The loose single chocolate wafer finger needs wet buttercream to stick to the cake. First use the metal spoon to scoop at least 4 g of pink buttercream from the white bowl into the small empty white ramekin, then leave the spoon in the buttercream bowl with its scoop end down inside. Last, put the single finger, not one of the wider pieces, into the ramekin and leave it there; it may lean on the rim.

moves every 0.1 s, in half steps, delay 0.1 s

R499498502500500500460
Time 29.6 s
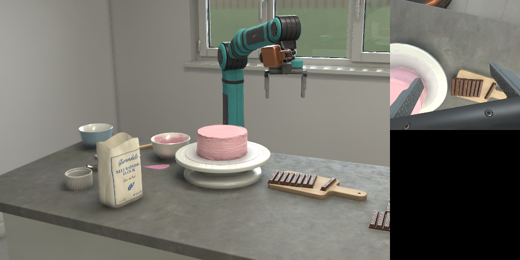C516 R576595682500600500600500493110

R481500502497498501460
R454504504496492503460
R417508506492482503460
R386512509488472505463
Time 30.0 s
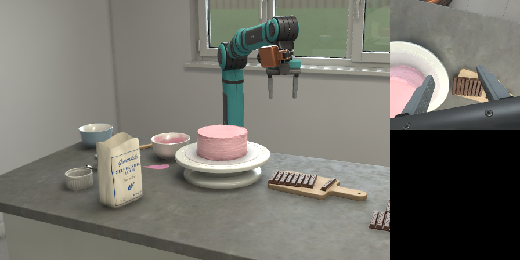C516 R572596682499600499600501495060

R369514509484462505500
R361518510481458506500
R360522509484456505500
R358524508486456506500
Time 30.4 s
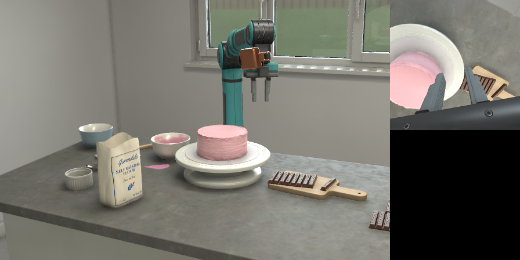C516 R552599683498600491599503515033

R358526508489456508500
R358530508495454511500
R358532508499454515500
R358536508503456517500
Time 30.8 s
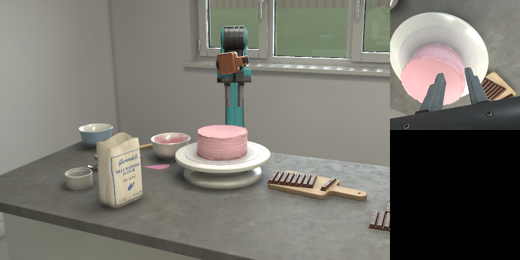C516 R529603684498599485592508538033

R358538508505456518500
R360540509505458518500
R360542509507456517500
R361542507507458517500
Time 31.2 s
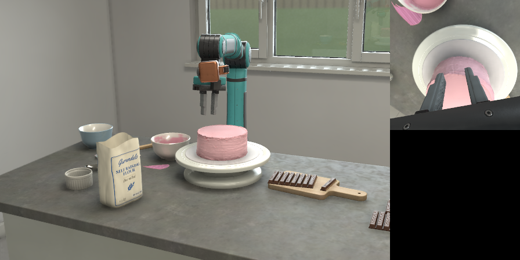C516 R507610685492599486579515560033

R361544507507458517500
R361544507507458517500
R361544510507458517500
R361544507507458517500
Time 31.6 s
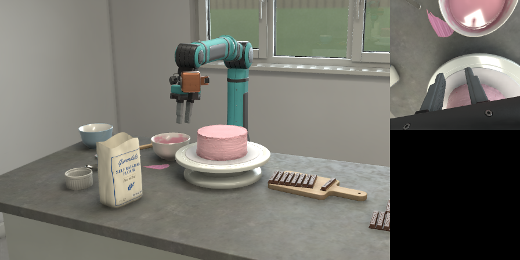C516 R485617686487598487561518577033

R361544507507458517500
R361544507507458517500
R361544507510458516500
R361544507513458515500
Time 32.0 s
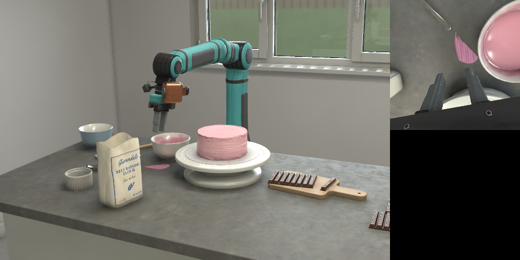C516 R462624687482598488540519590033

R363544506517458515500
R365546507520458514500
R368550506522458515500
R373556504522458515500
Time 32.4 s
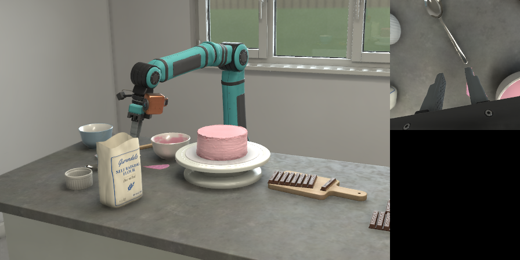C516 R443631687478597491520514597033

R389562503519460516500
R410568502517466515500
R439556501513476511500
R468534502508486506500
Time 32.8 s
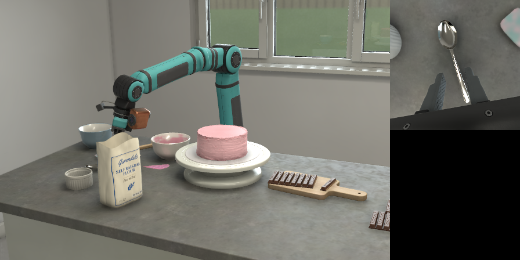C516 R422642688471596496495503600033

R488512501
hold
R502498501
hold
hold
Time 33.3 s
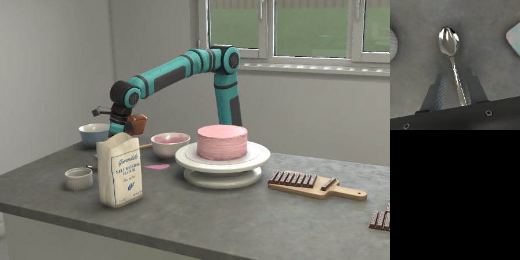C516 R420646688470595497491500600033

hold
R504496502
R504494504
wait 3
R500502500
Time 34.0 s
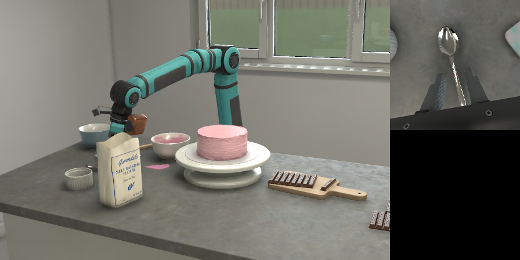C516 R420645688470595497491500600033

R496520498
R492542498
R487552498
R487548498
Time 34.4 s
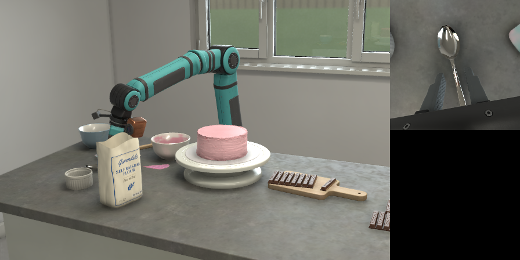C516 R419649688470595497491500600033

R491532500
hold
hold
hold
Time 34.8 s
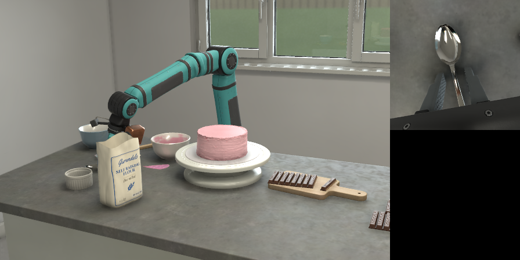C516 R417655687470595497491500600033

hold
R504496502499500502467
hold
hold
R502496501500500500500
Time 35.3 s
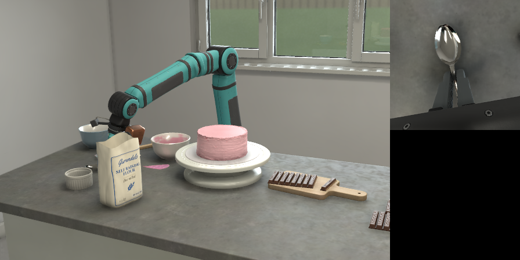C516 R417655687469595497491500600006

hold
hold
hold
R507472504500506496500
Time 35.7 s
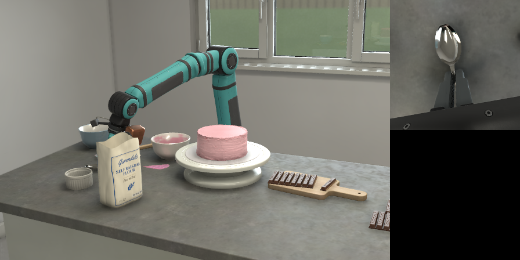C516 R417655687469595497491500600006

R513446504500512491500
R524426505499524484500
R535424506500534478500
R546428507499540475500
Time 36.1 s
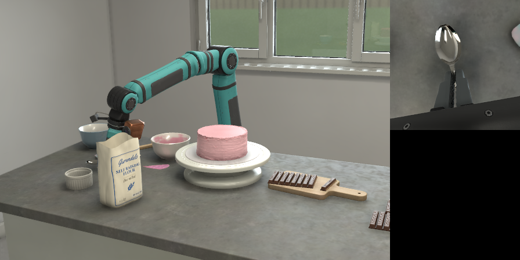C516 R419649688473596499496500600006

R554432509498542472500
R560436510496542471500
R564440511494542471500
R566444510492542471500
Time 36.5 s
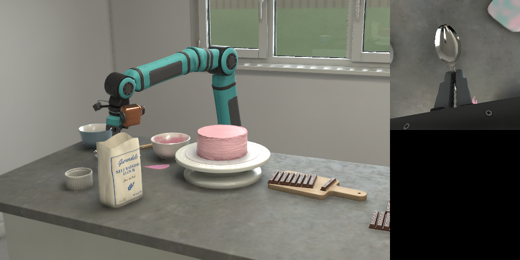C516 R426638689487599502519500598006

R568446511489542472500
R571448510488542474500
R573452511486542473500
R573456509486542473500
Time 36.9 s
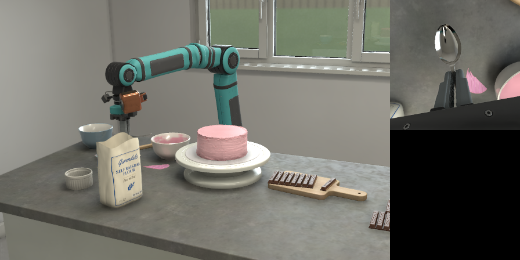C516 R437630690503600498542501591006

R574458512484542474500
R576458513483542476500
R579462512482542478500
R579464512479542479500
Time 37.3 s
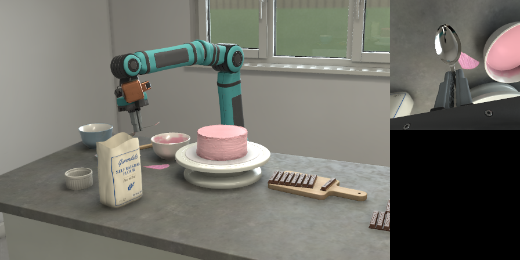C516 R448623692516598488562500578006

R581470511478542480500
R581472513478542482500
R583476512475544483500
R583482512475544483500
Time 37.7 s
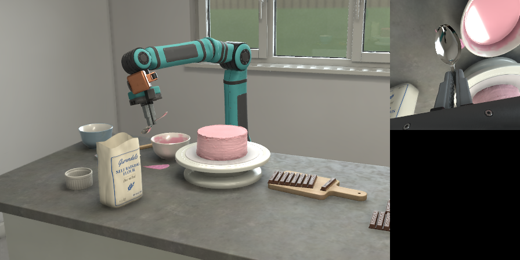C516 R461618693522594472579500562006

R585488513474542485500
R579500512477538488500
R570512512478534491500
R549514509485524495500
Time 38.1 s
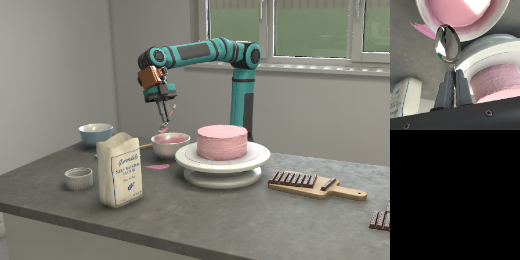C516 R473616695521588457590500544006

hold
hold
hold
hold
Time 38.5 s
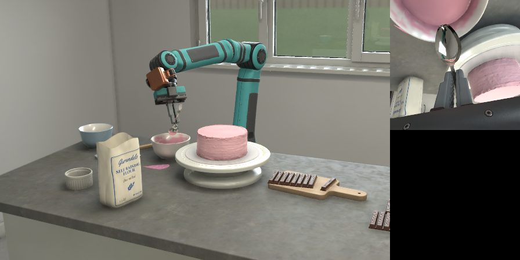C516 R480618696517583447595500531006

hold
R498520508487500496500
R498544513475500492500
R497562516470500489500
R497566516473500491500
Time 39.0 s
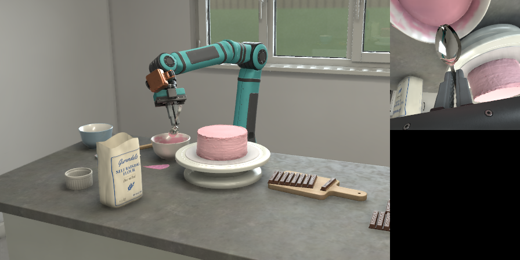C516 R480621696519580443595500532006

R496558513483500494500
R496550512
R500538509
R501530507
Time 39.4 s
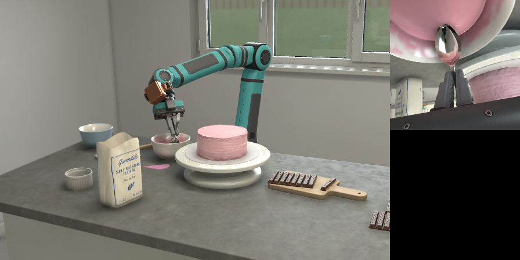C516 R479631698522571434595500532006

R499520506
R498514508502500501500
R497510510
R498506513504500502500
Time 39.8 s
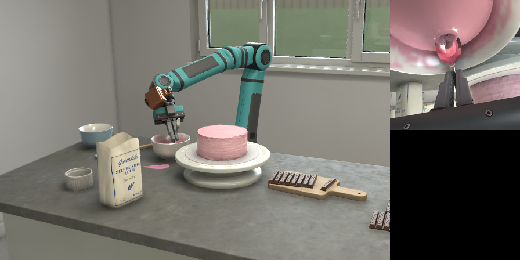C516 R479636699522571434595500532006

R497504514
R497502514504500502500
R496500513
R496500512504500502500
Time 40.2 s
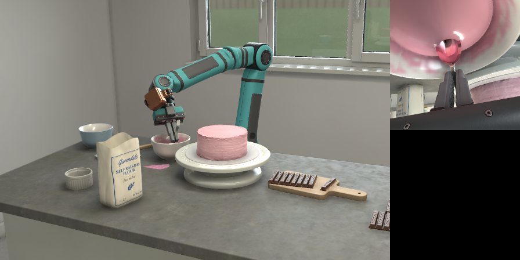C516 R479637700522572435595500532006

R497500510
hold
hold
hold
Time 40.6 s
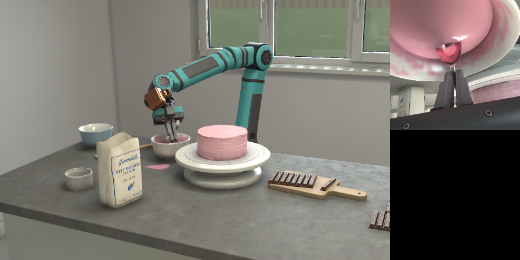C516 R478637702521574436595500532006

hold
hold
R500500504505500503500
R498502508512500504500
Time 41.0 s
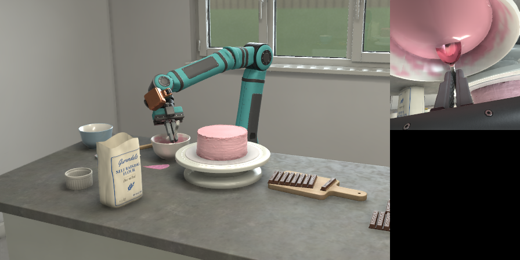C516 R478637702521574436595500532006

R498504513515500505500
R498504513517500506500
R498504513517500506500
R496504512517500506500
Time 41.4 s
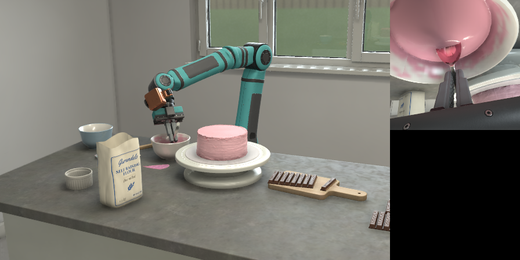C516 R478638703520578441595500532006

R496504512517500506500
R496506512517500506500
R498506513515500505500
R498506513515502505500
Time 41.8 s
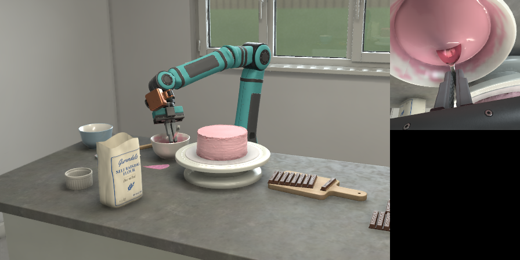C516 R477639705517584449595500532006

R498506513515500505500
R496506512517500506500
R497506510523500507500
R498506508530500511500
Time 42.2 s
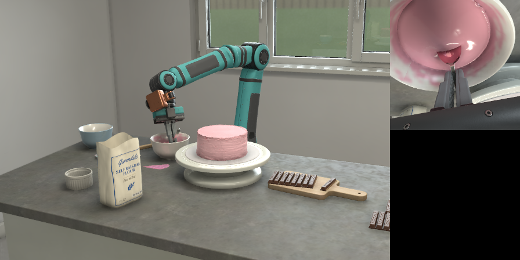C516 R477641707514589456595500531006

R497500510537500511500
R497494510540500513500
R497486510542500514500
R499484506544500515500
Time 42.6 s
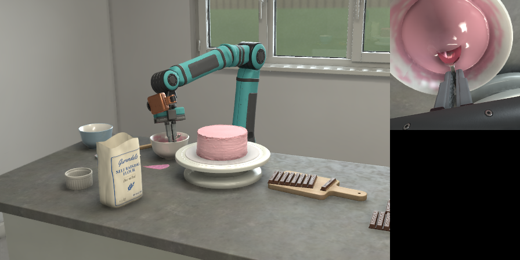C516 R476642708509596473595500531006

R501478503539500512500
R503470499529500510500
R504462496517500506500
R504456493
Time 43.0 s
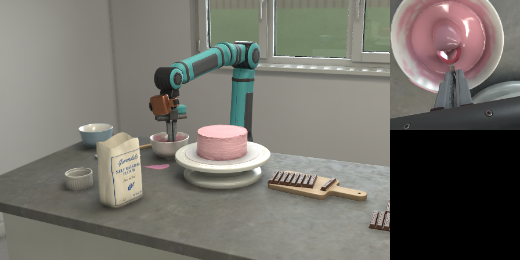C516 R476639708502600495595500531006

R507452490498500499500
R505446489491500496500
R506442487487500496500
R506442487487500496500
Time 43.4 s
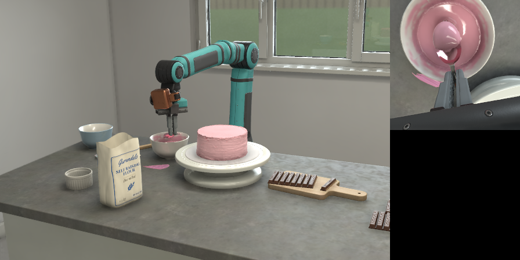C516 R477632706501600497595500531006

R505456489490500497500
hold
hold
hold
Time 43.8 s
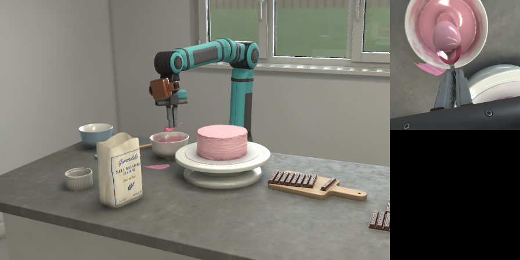C516 R477624704503600491595500531006

hold
hold
hold
R501498503
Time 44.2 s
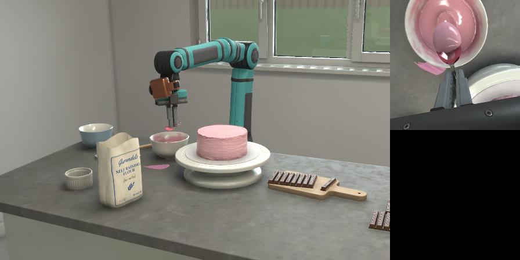C516 R477624704503599490595500531006

hold
hold
R501498503
hold
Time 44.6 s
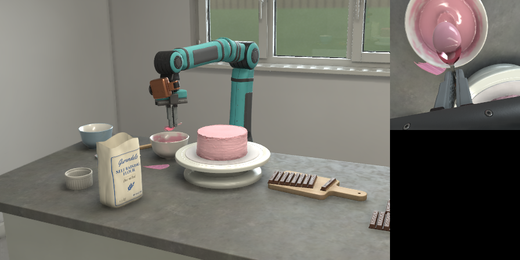C516 R477624704503599490595500531006

R489492495498504499500
R469482478496510498500
R442470456494516499500
R418462435492522498500
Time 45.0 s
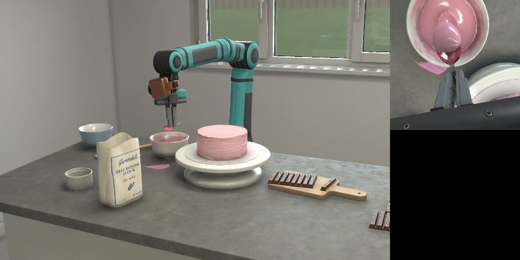C516 R477624704503599490595500531006

R403460421489526499500
R393462414489530499500
R390472412489530499500
R388482411489530499500
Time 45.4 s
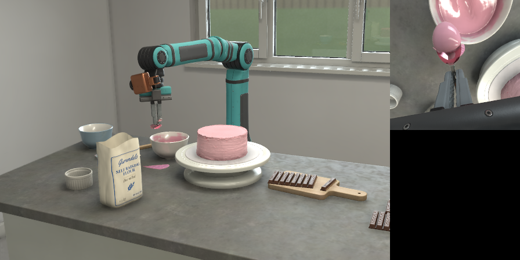C516 R462618692503599485599500517006

R389494409487530500500
R389506409488530501500
R389514409488532501500
R389522409488532501500
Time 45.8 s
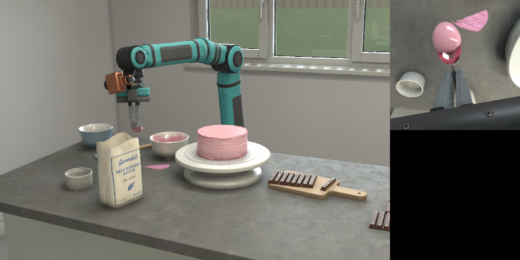C516 R443616677500598478600499500006

R390526410487532503500
R390526412487530503500
R390524410488530505500
R389520409489530504500
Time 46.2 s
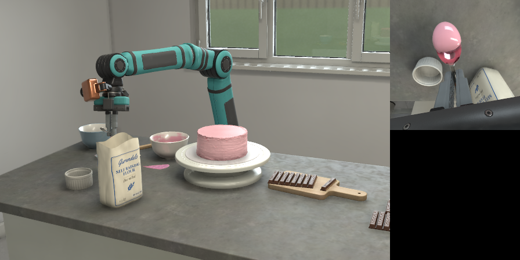C516 R425620662496596473598499482006

R389518409489530504500
R389514409488530505500
R398516418488528505500
R414518431491524505500
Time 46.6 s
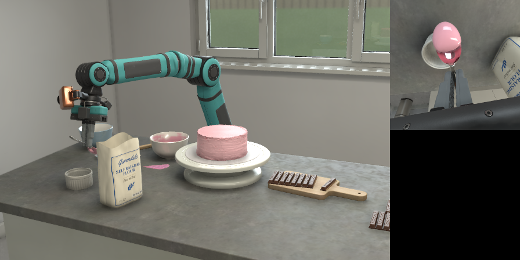C516 R407624647489594469594499466006

R440516450494518504500
R467508472
hold
hold
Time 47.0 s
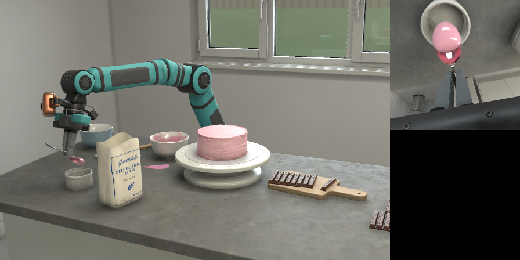C516 R395627637484593467590500456006

hold
hold
R505498507485500508500
R510496516471500514500
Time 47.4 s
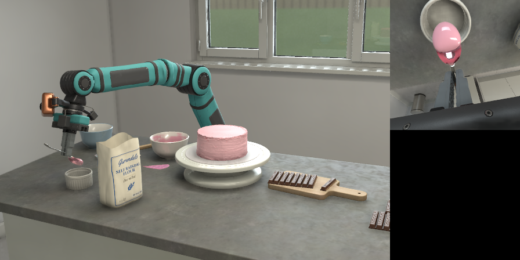C516 R394627637483593467589500455006

R514494522458502522500
R515494528455502523500
R516500526453500524500
R515504528453500524500
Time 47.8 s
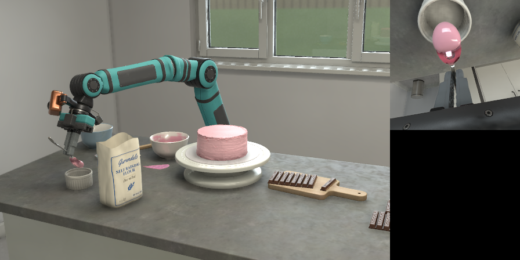C516 R396627640475583451589500455006

R517508533453500524500
R519514538455500523500
R522524542461500521500
R522532542467500517500
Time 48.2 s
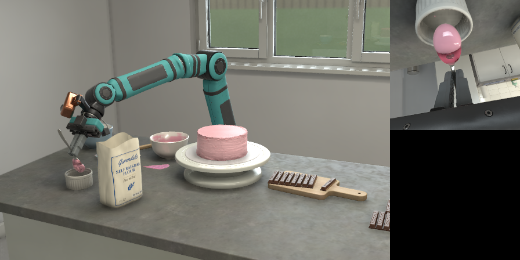C516 R398629644466564431590499455006

R515534532479502512500
R508532520
R500520500
R494510486
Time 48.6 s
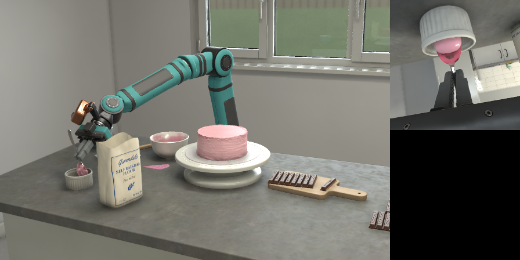C516 R401634649461550423589500455006

R491500478
R487498476
R488498474
R488498474
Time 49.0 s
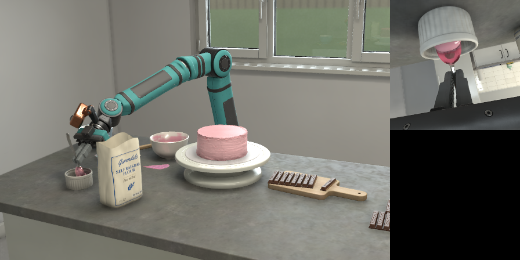C516 R399636646461550423589500455006

R489498472
R488494474
R492484480
R498474495
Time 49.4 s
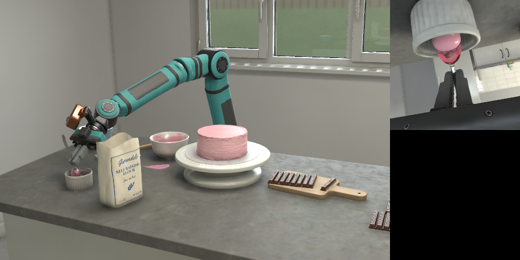C516 R397636642461550423589500455006

R510472516
R522480537
R528494552
R528506552
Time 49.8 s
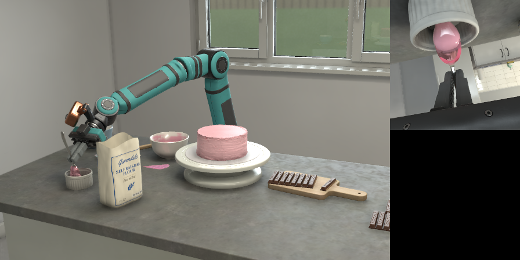C516 R397633643461550423589500455006

R520516537
R510518516
R499514497
R492506485
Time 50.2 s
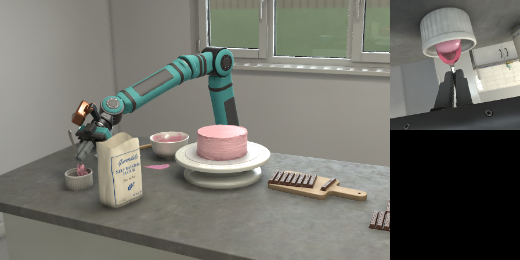C516 R401635649461550423589500455006

R488500479
R488498474
R488498474
R488498474
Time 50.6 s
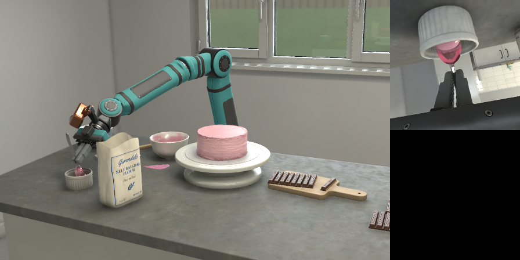C516 R399636646461550423589500455006

R488496474
R488494474
R495484484
R501472498
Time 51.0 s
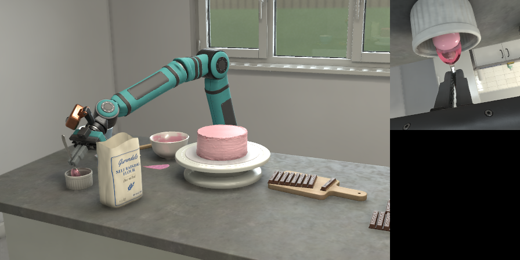C516 R397636642461550423589500455006

R514472522
R522482542
R528498552
R525510548
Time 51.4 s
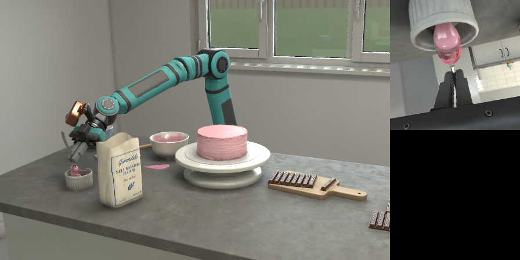C516 R397633642461550423589500455006

R517516533
R507516512
R496512494
R491506482
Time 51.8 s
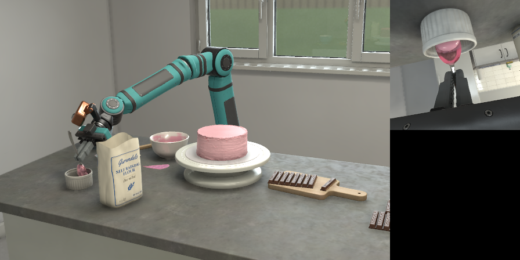C516 R400634649461550423589500455006

R489500477
R488498474
R488498474
R488498474
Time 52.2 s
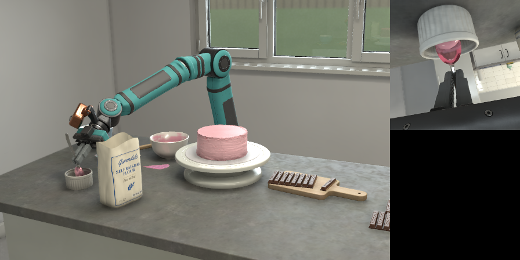C516 R399636646461550423589500455006

R488496474
R490494475
R493484483
R499472493
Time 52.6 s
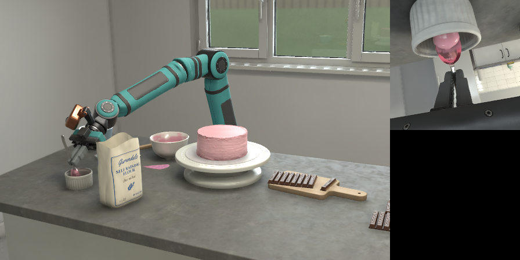C516 R396636642461550423589500455006

R502460501
R506456505500500500500
R504452504509500495500
R504450502518500491500
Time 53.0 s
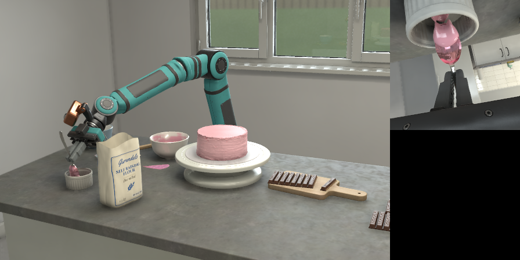C516 R396632640461550423589500455006

R501454498530500484500
R499464497538500481500
R496478494544500479500
R495490493545502477500
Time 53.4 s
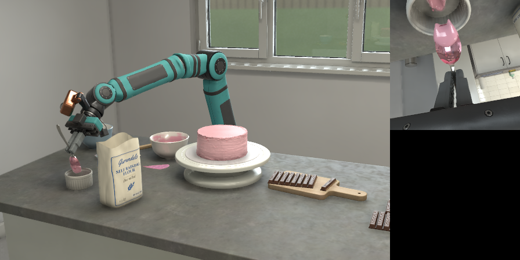C516 R396625640464560428589500455006

R495496493545502477500
R495500493544502479500
R497500496532500485500
hold
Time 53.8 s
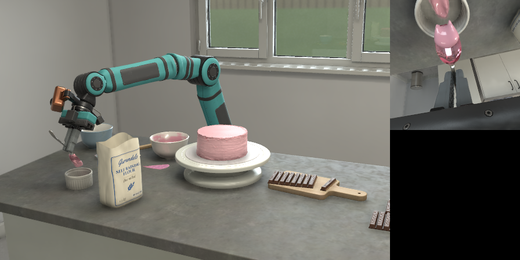C516 R395624639474582448589500455006

hold
hold
hold
hold
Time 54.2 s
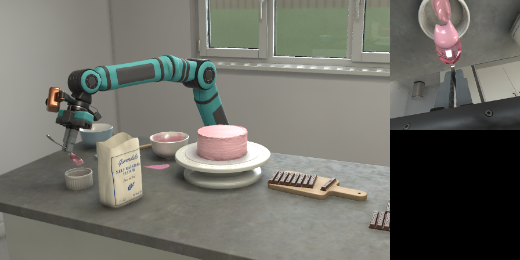C516 R395624638477587455589500455006

hold
R502494501
R503494499
hold
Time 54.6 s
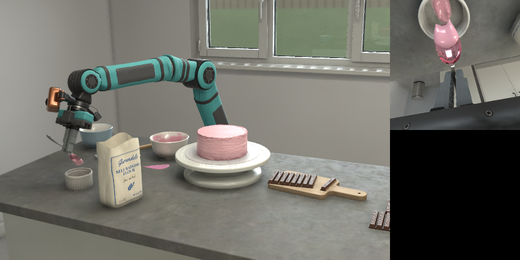C516 R395624638477586455589500455006

hold
hold
hold
hold
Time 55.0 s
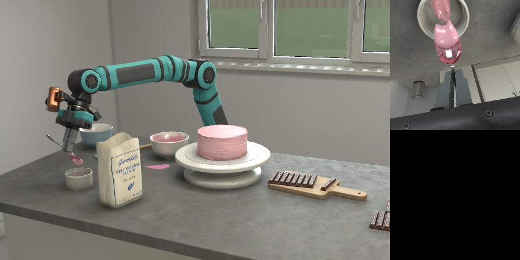C516 R395624638477586455589500455006

hold
hold
hold
hold
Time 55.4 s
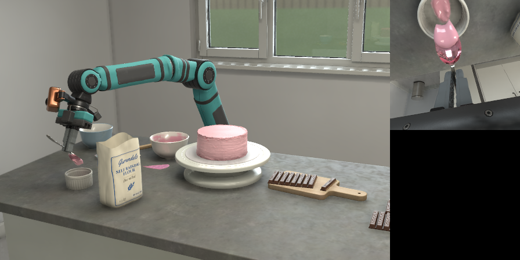C516 R395624638477586455589500455006

R522488518500496500500
R547480536500492500500
R576474562503484499500
R597476579503478499500
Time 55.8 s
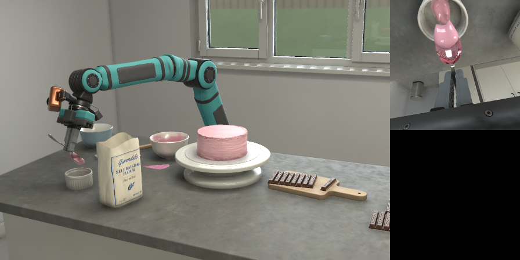C516 R396624639478587455590500456006

R607480586505472498500
R612482589505470498500
R614480590505468498500
R613478592505468498500
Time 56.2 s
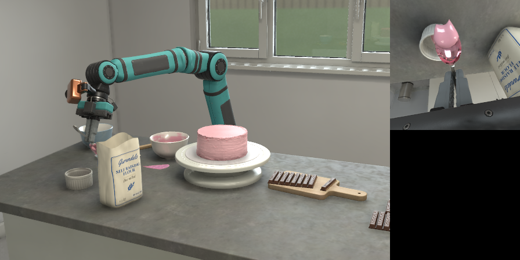C516 R413620652484587454595500469006

R615476592505468498500
R615476592505468498500
R616476591505468498500
R613478592505468498500
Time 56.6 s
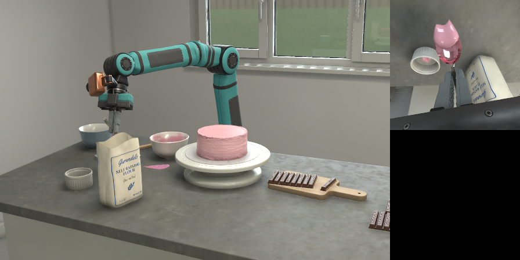C516 R431617667493589454599500486006

R613482592507468499500
R615488592507468499500
R615494592506468501500
R615500592504468500500
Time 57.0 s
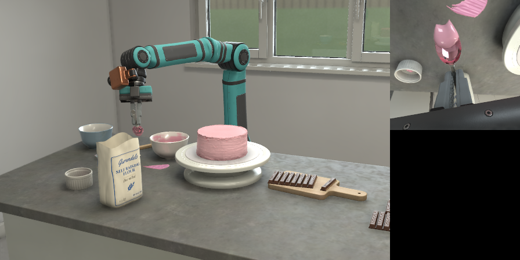C516 R449614681501590457600500504006

R615508592504468500500
R612516589504468500500
R598528577504472500500
R578534563504478500500
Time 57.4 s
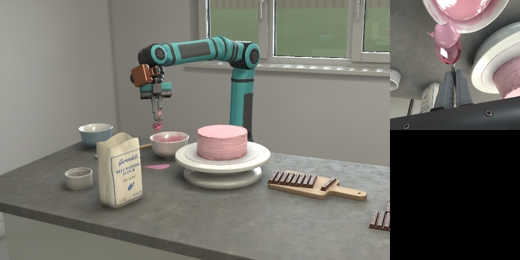C516 R467615696508591460598501521006

R549528540504486500500
R525516521
hold
hold
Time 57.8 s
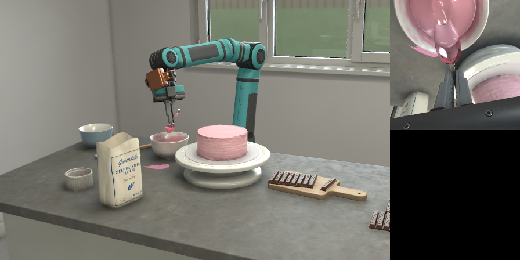C516 R477620704512592463595500531006

hold
hold
hold
hold
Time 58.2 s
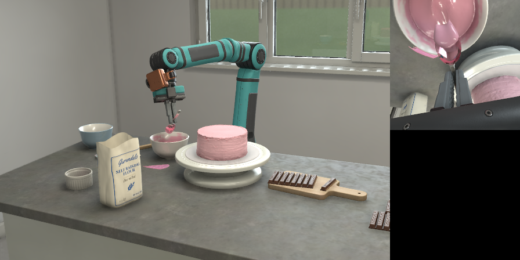C516 R478621704512592463595500531006

R500498504
hold
hold
hold
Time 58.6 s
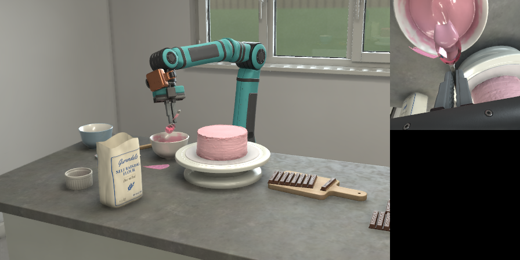C516 R478621704512592463595500531006

hold
R497524510502500501500
R496552518504500502500
R494574526508500502500
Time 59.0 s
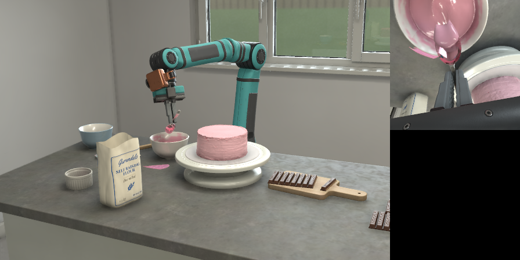C516 R477621704512592463595500531006

R493578528507500504500
R493570528
R492562525504500502500
R494550521504500502500
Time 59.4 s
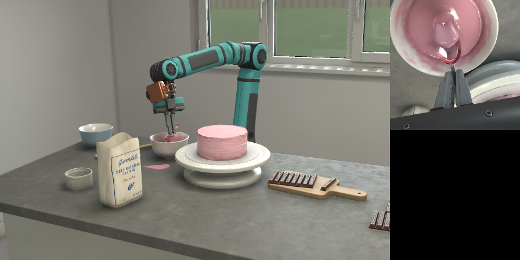C516 R476633708511594466595500531006

R497542516506500501500
R498534513508500502500
R499528506508500502500
R500518504505500503500
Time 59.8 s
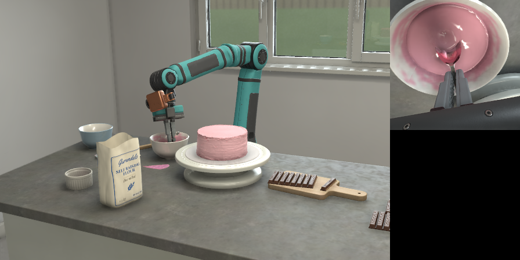C516 R475641711510595469595500531006

hold
hold
hold
hold
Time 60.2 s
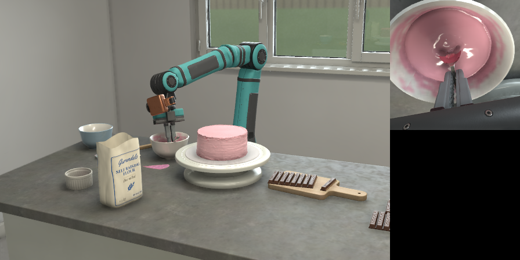C516 R475644711509595471595500531006

hold
hold
hold
R501498503500500500513
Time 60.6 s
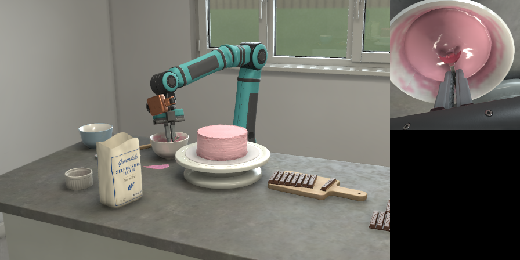C516 R475644711509595471595500531006

hold
hold
hold
hold
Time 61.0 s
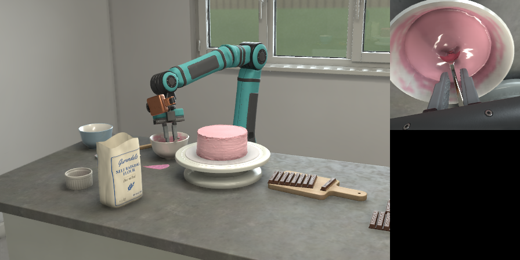C516 R475644711509595471595500531019

hold
R498468508
R500438513
R515408514499502502500
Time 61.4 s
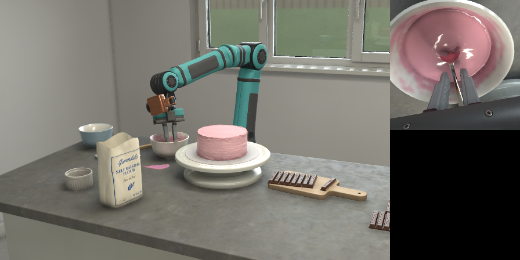C516 R475644711509595471595500531019

R539398508498506504500
R573414492498512508500
R603434477498518513500
R621458466498520513500
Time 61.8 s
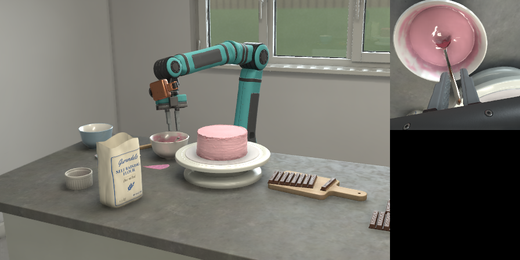C516 R480629712507595471596502529019

R628472463498520513500
R629482461499520511500
R629486459501522507500
R633490456500522500500
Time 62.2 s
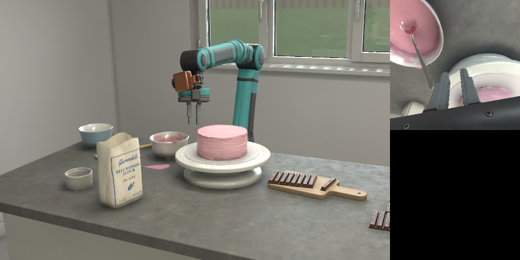C516 R497624707497596470598509519019

R639494453497524492500
R642500452496524485500
R646504452496524480500
R646506449497524479500
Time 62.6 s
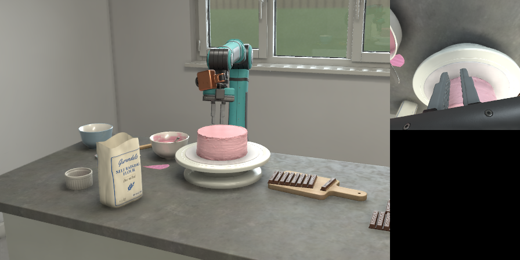C516 R518622700493595471599509506019

R645508446497524479500
R643510446497524479500
R640514442499524479500
R638514437498522481500
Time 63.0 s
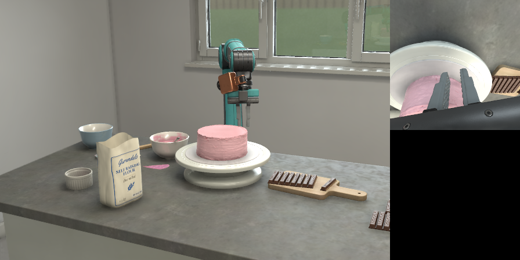C516 R541623692499595470600499492019

R636514429500522482500
R630514422500522482500
R625514414502524483500
R618514406502524483500
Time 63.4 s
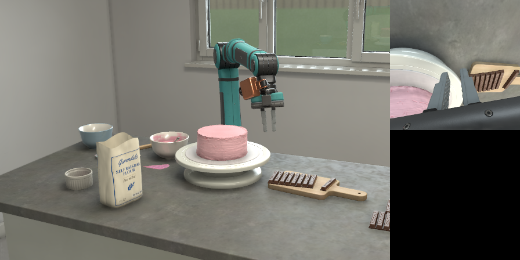C516 R565626680504595469597489478019

R612514399501524485500
R604514393503522490500
R597512389504522496500
R590514386508522502500
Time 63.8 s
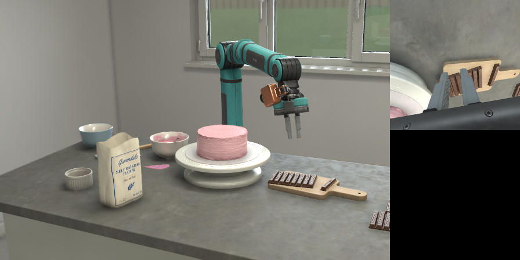C516 R584628664507595470592482465019

R585516386512522508500
R577524384515522514500
R571532383519522516500
R556546396517520515500
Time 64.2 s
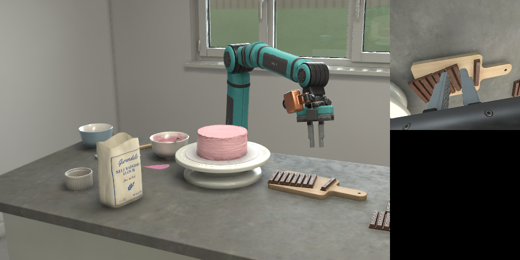C516 R598630645501597475587487453019

R540560415516518512500
R519552447
R509532473506506505500
hold
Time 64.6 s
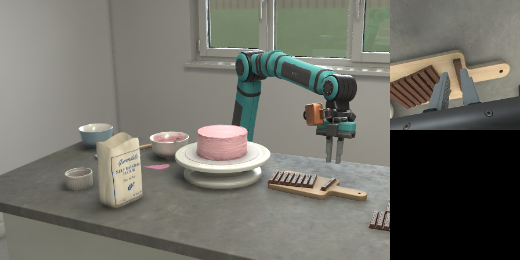C516 R606639630491598485583499444019

hold
hold
hold
hold
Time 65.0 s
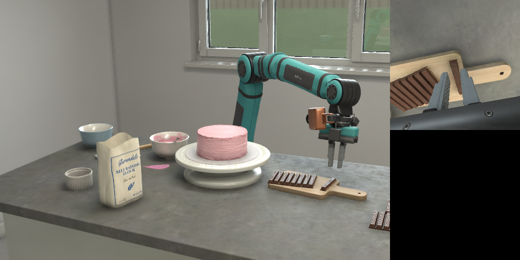C516 R606641629490598486582501443019

hold
R495496502
hold
hold
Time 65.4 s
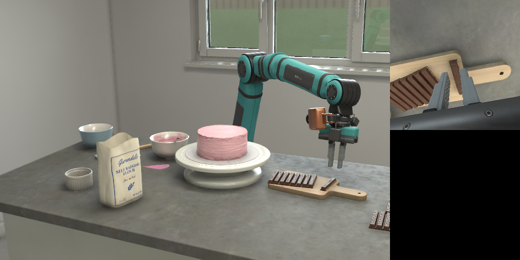C516 R606641629490598486582500443019

hold
hold
R496524500498500499509
R493548496498502499500
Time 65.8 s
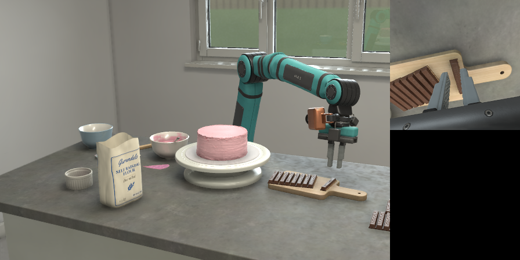C516 R606641629490598486582500443019

R490562493
R491556491
R493536496
R496518500
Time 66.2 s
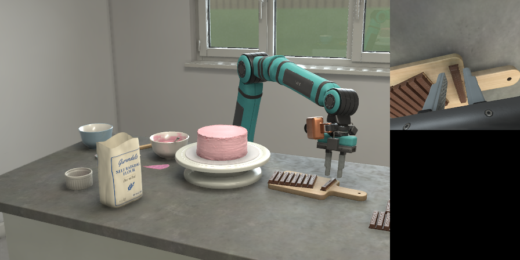C516 R605649627490598485582500442028

hold
hold
hold
R499498502500500500497
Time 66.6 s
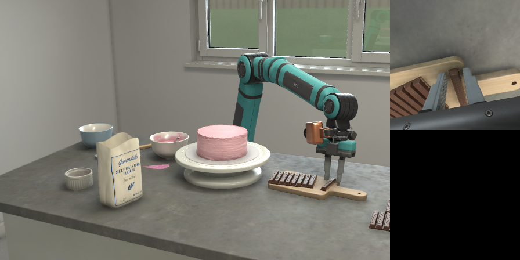C516 R605652627490598485582500442028

hold
R499496502500500500497
hold
R497496501500500500497
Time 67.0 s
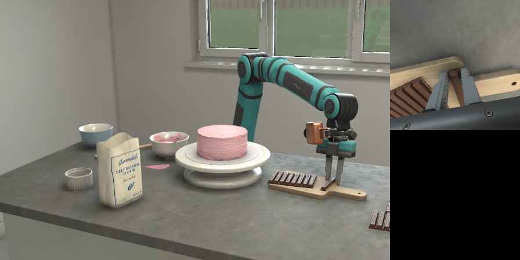C516 R605652627490598485582500442021

hold
R499498502500500500497
hold
R499498502500500500497
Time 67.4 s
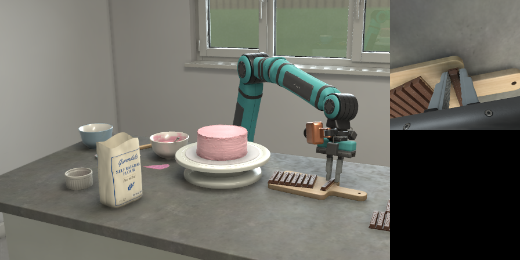C516 R605652627490598485582500442017

hold
hold
R496498503500500500497
hold
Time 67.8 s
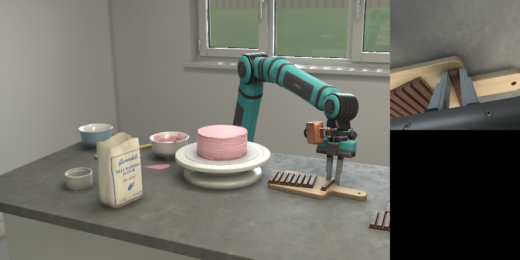C516 R605652627490598486582500442017

hold
R491468505499502497500
R481438506498506495500
R464410509493516488500
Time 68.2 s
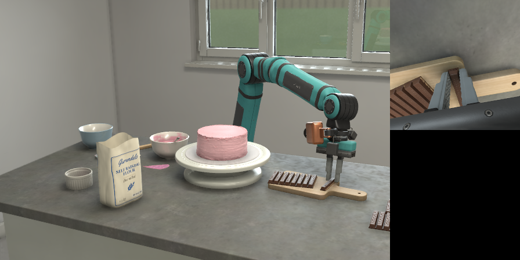C516 R604652627490598486582500442017

R448400515489528481500
R434400516486536475500
R426404519483540471500
R416410521482540473500
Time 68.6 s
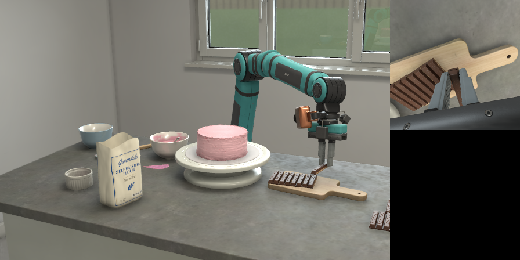C516 R598637629496598482573490433017

R409414522481542475500
R402418523481542480500
R394418526485544481500
R384420527489546486500
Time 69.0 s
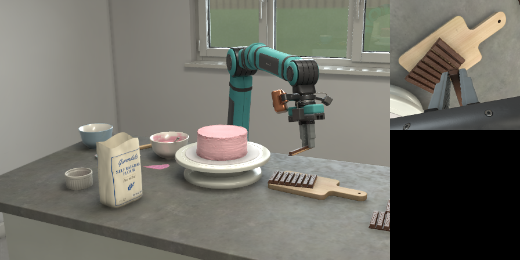C516 R584623632505596472554473420017

R375422532497550487500
R369428531501550489500
R363434533503550490500
R359444533502550492500
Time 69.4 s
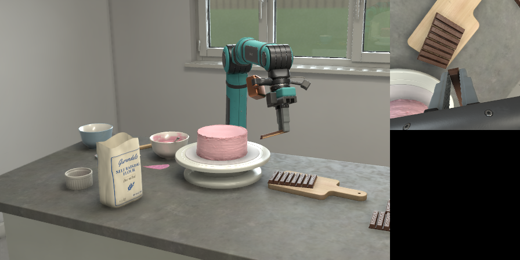C516 R565611636505594467528467410017

R355456536502550492500
R353468537501552494500
R353478537499552493500
R351492536499552493500
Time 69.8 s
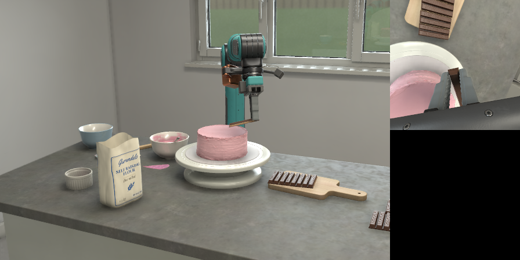C516 R542603641501594467501467406017

R349502535499552493500
R350512533499550493500
R351520531499550493500
R353528528499550493500
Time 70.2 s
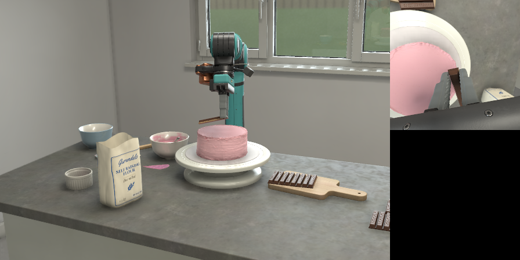C516 R518603647496594467472467410017

R352534525499552493500
R352540520499552493500
R352542516499552493500
R352542512497552492500
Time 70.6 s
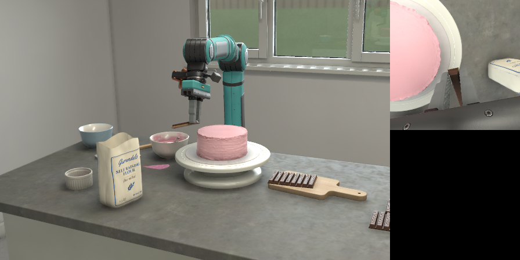C516 R494608650491594468447468422017

R352542507496552494500
R352540503495552493500
R352538498495550493500
R352532492495550493500
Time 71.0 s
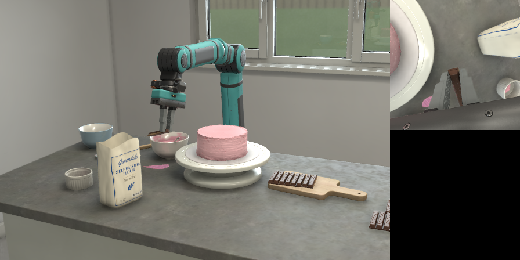C516 R470615652487594469425470441017

R351530485495550493500
R351524480493552492500
R352520474493552492500
R358516472495550488500
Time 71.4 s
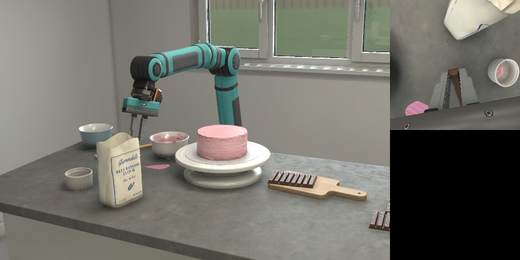C516 R446620650483594471410473465017

R361514469496548485500
R367512468495548482500
R371512468496546480500
R376512466495546478500
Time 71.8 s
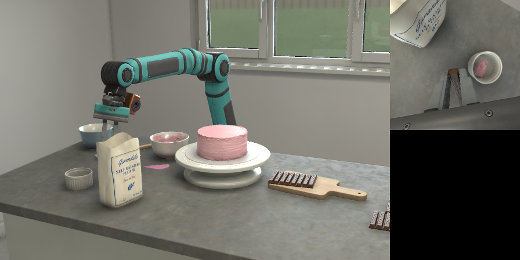C516 R423623645483595473402480492017

R382516464496546476500
R394526466494544477500
R412534470495538479500
R444528482495526487500
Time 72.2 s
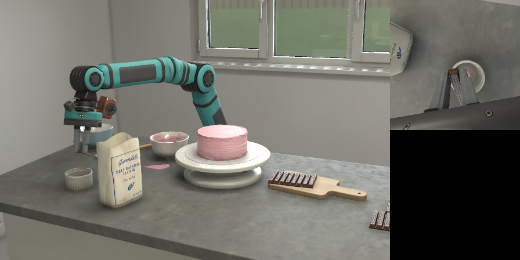C516 R403626639489596475402493518017

hold
R492502498
hold
hold
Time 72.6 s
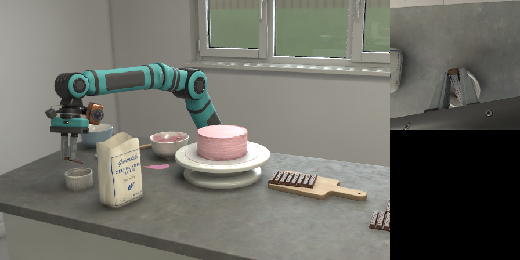C516 R396630636492596474404500529017

hold
R504498502
R504500502498500499500
R505514507490500502500
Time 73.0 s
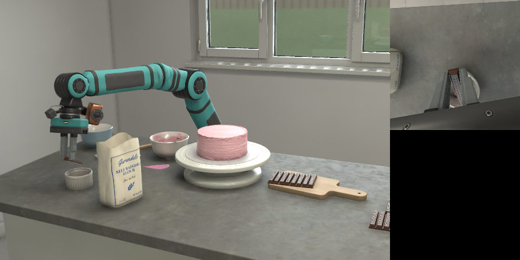C516 R396630636492596474404500529017

R508530511479500505500
R508540515479500505500
R507540512484500505500
R503538508
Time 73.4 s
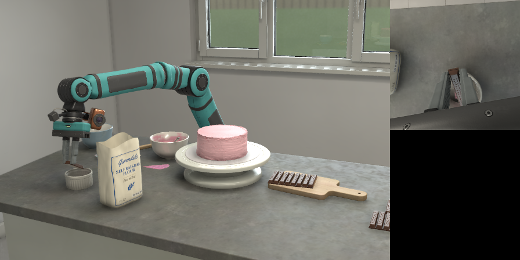C516 R397634637490594467404500529017

R503534504
R503528504500500500500
R503522504
R503514504
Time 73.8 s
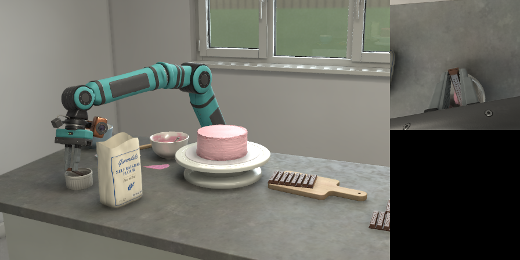C516 R397640638489593464404500529017

hold
hold
hold
hold
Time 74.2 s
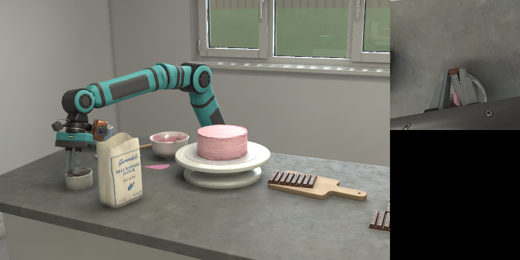C516 R397643638489593464404500529017

hold
R504496502
R506496501
hold
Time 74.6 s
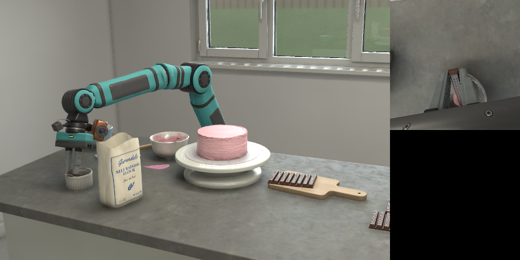C516 R397643638489593464404500529017

hold
hold
hold
hold
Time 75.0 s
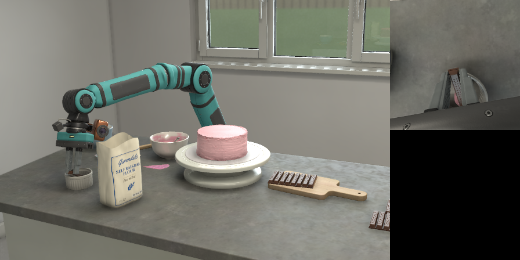C516 R397643638489593464404500529017

hold
hold
R501496503500500500510
hold
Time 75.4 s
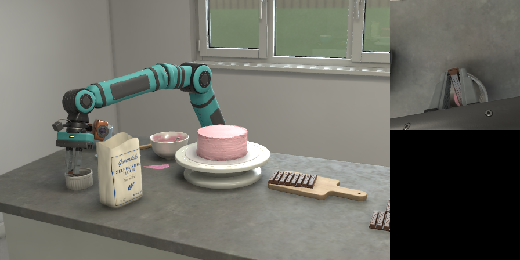C516 R397643638489593464404500529017

hold
hold
R504484502
R505458503
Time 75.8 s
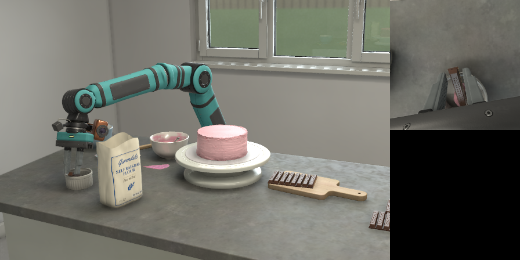C516 R397643638490593464404500529027

R511428510503500504500
R517404520504500506500
R525398530507500508500
R528400534508500511500
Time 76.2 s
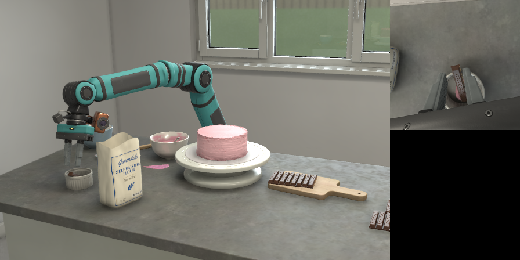C516 R398634639489593465404499529027

R525420530507500508500
R517450520
hold
hold
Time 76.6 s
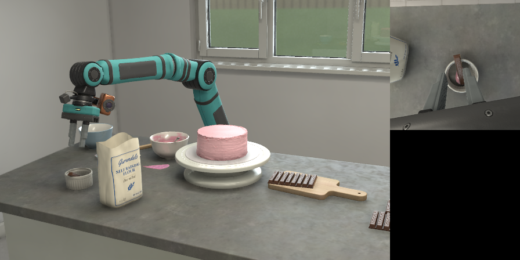C516 R402621644484594469404494529027

hold
hold
hold
hold
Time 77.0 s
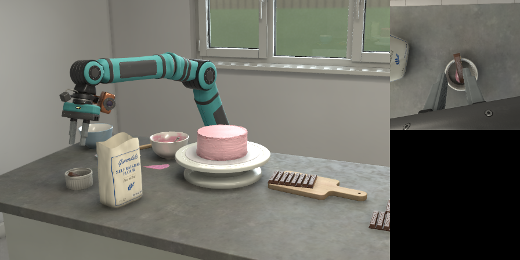C516 R402620644484594469404493529027

hold
hold
hold
hold
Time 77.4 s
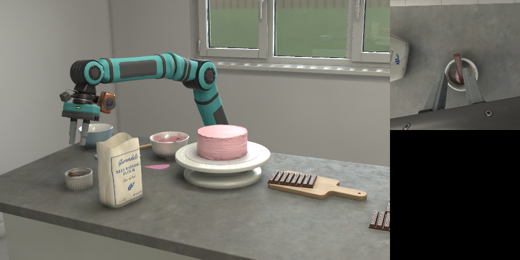C516 R402620644484594469404493529027

hold
hold
hold
hold
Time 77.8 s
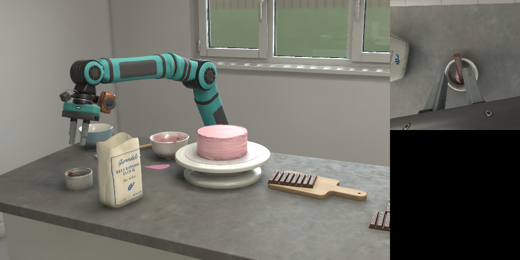C516 R402620644484594469404493529027

hold
hold
hold
hold
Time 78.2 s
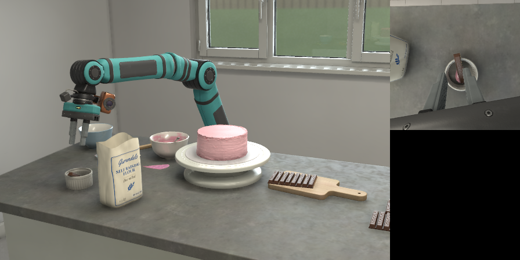C516 R402620644484594469404493529027

done
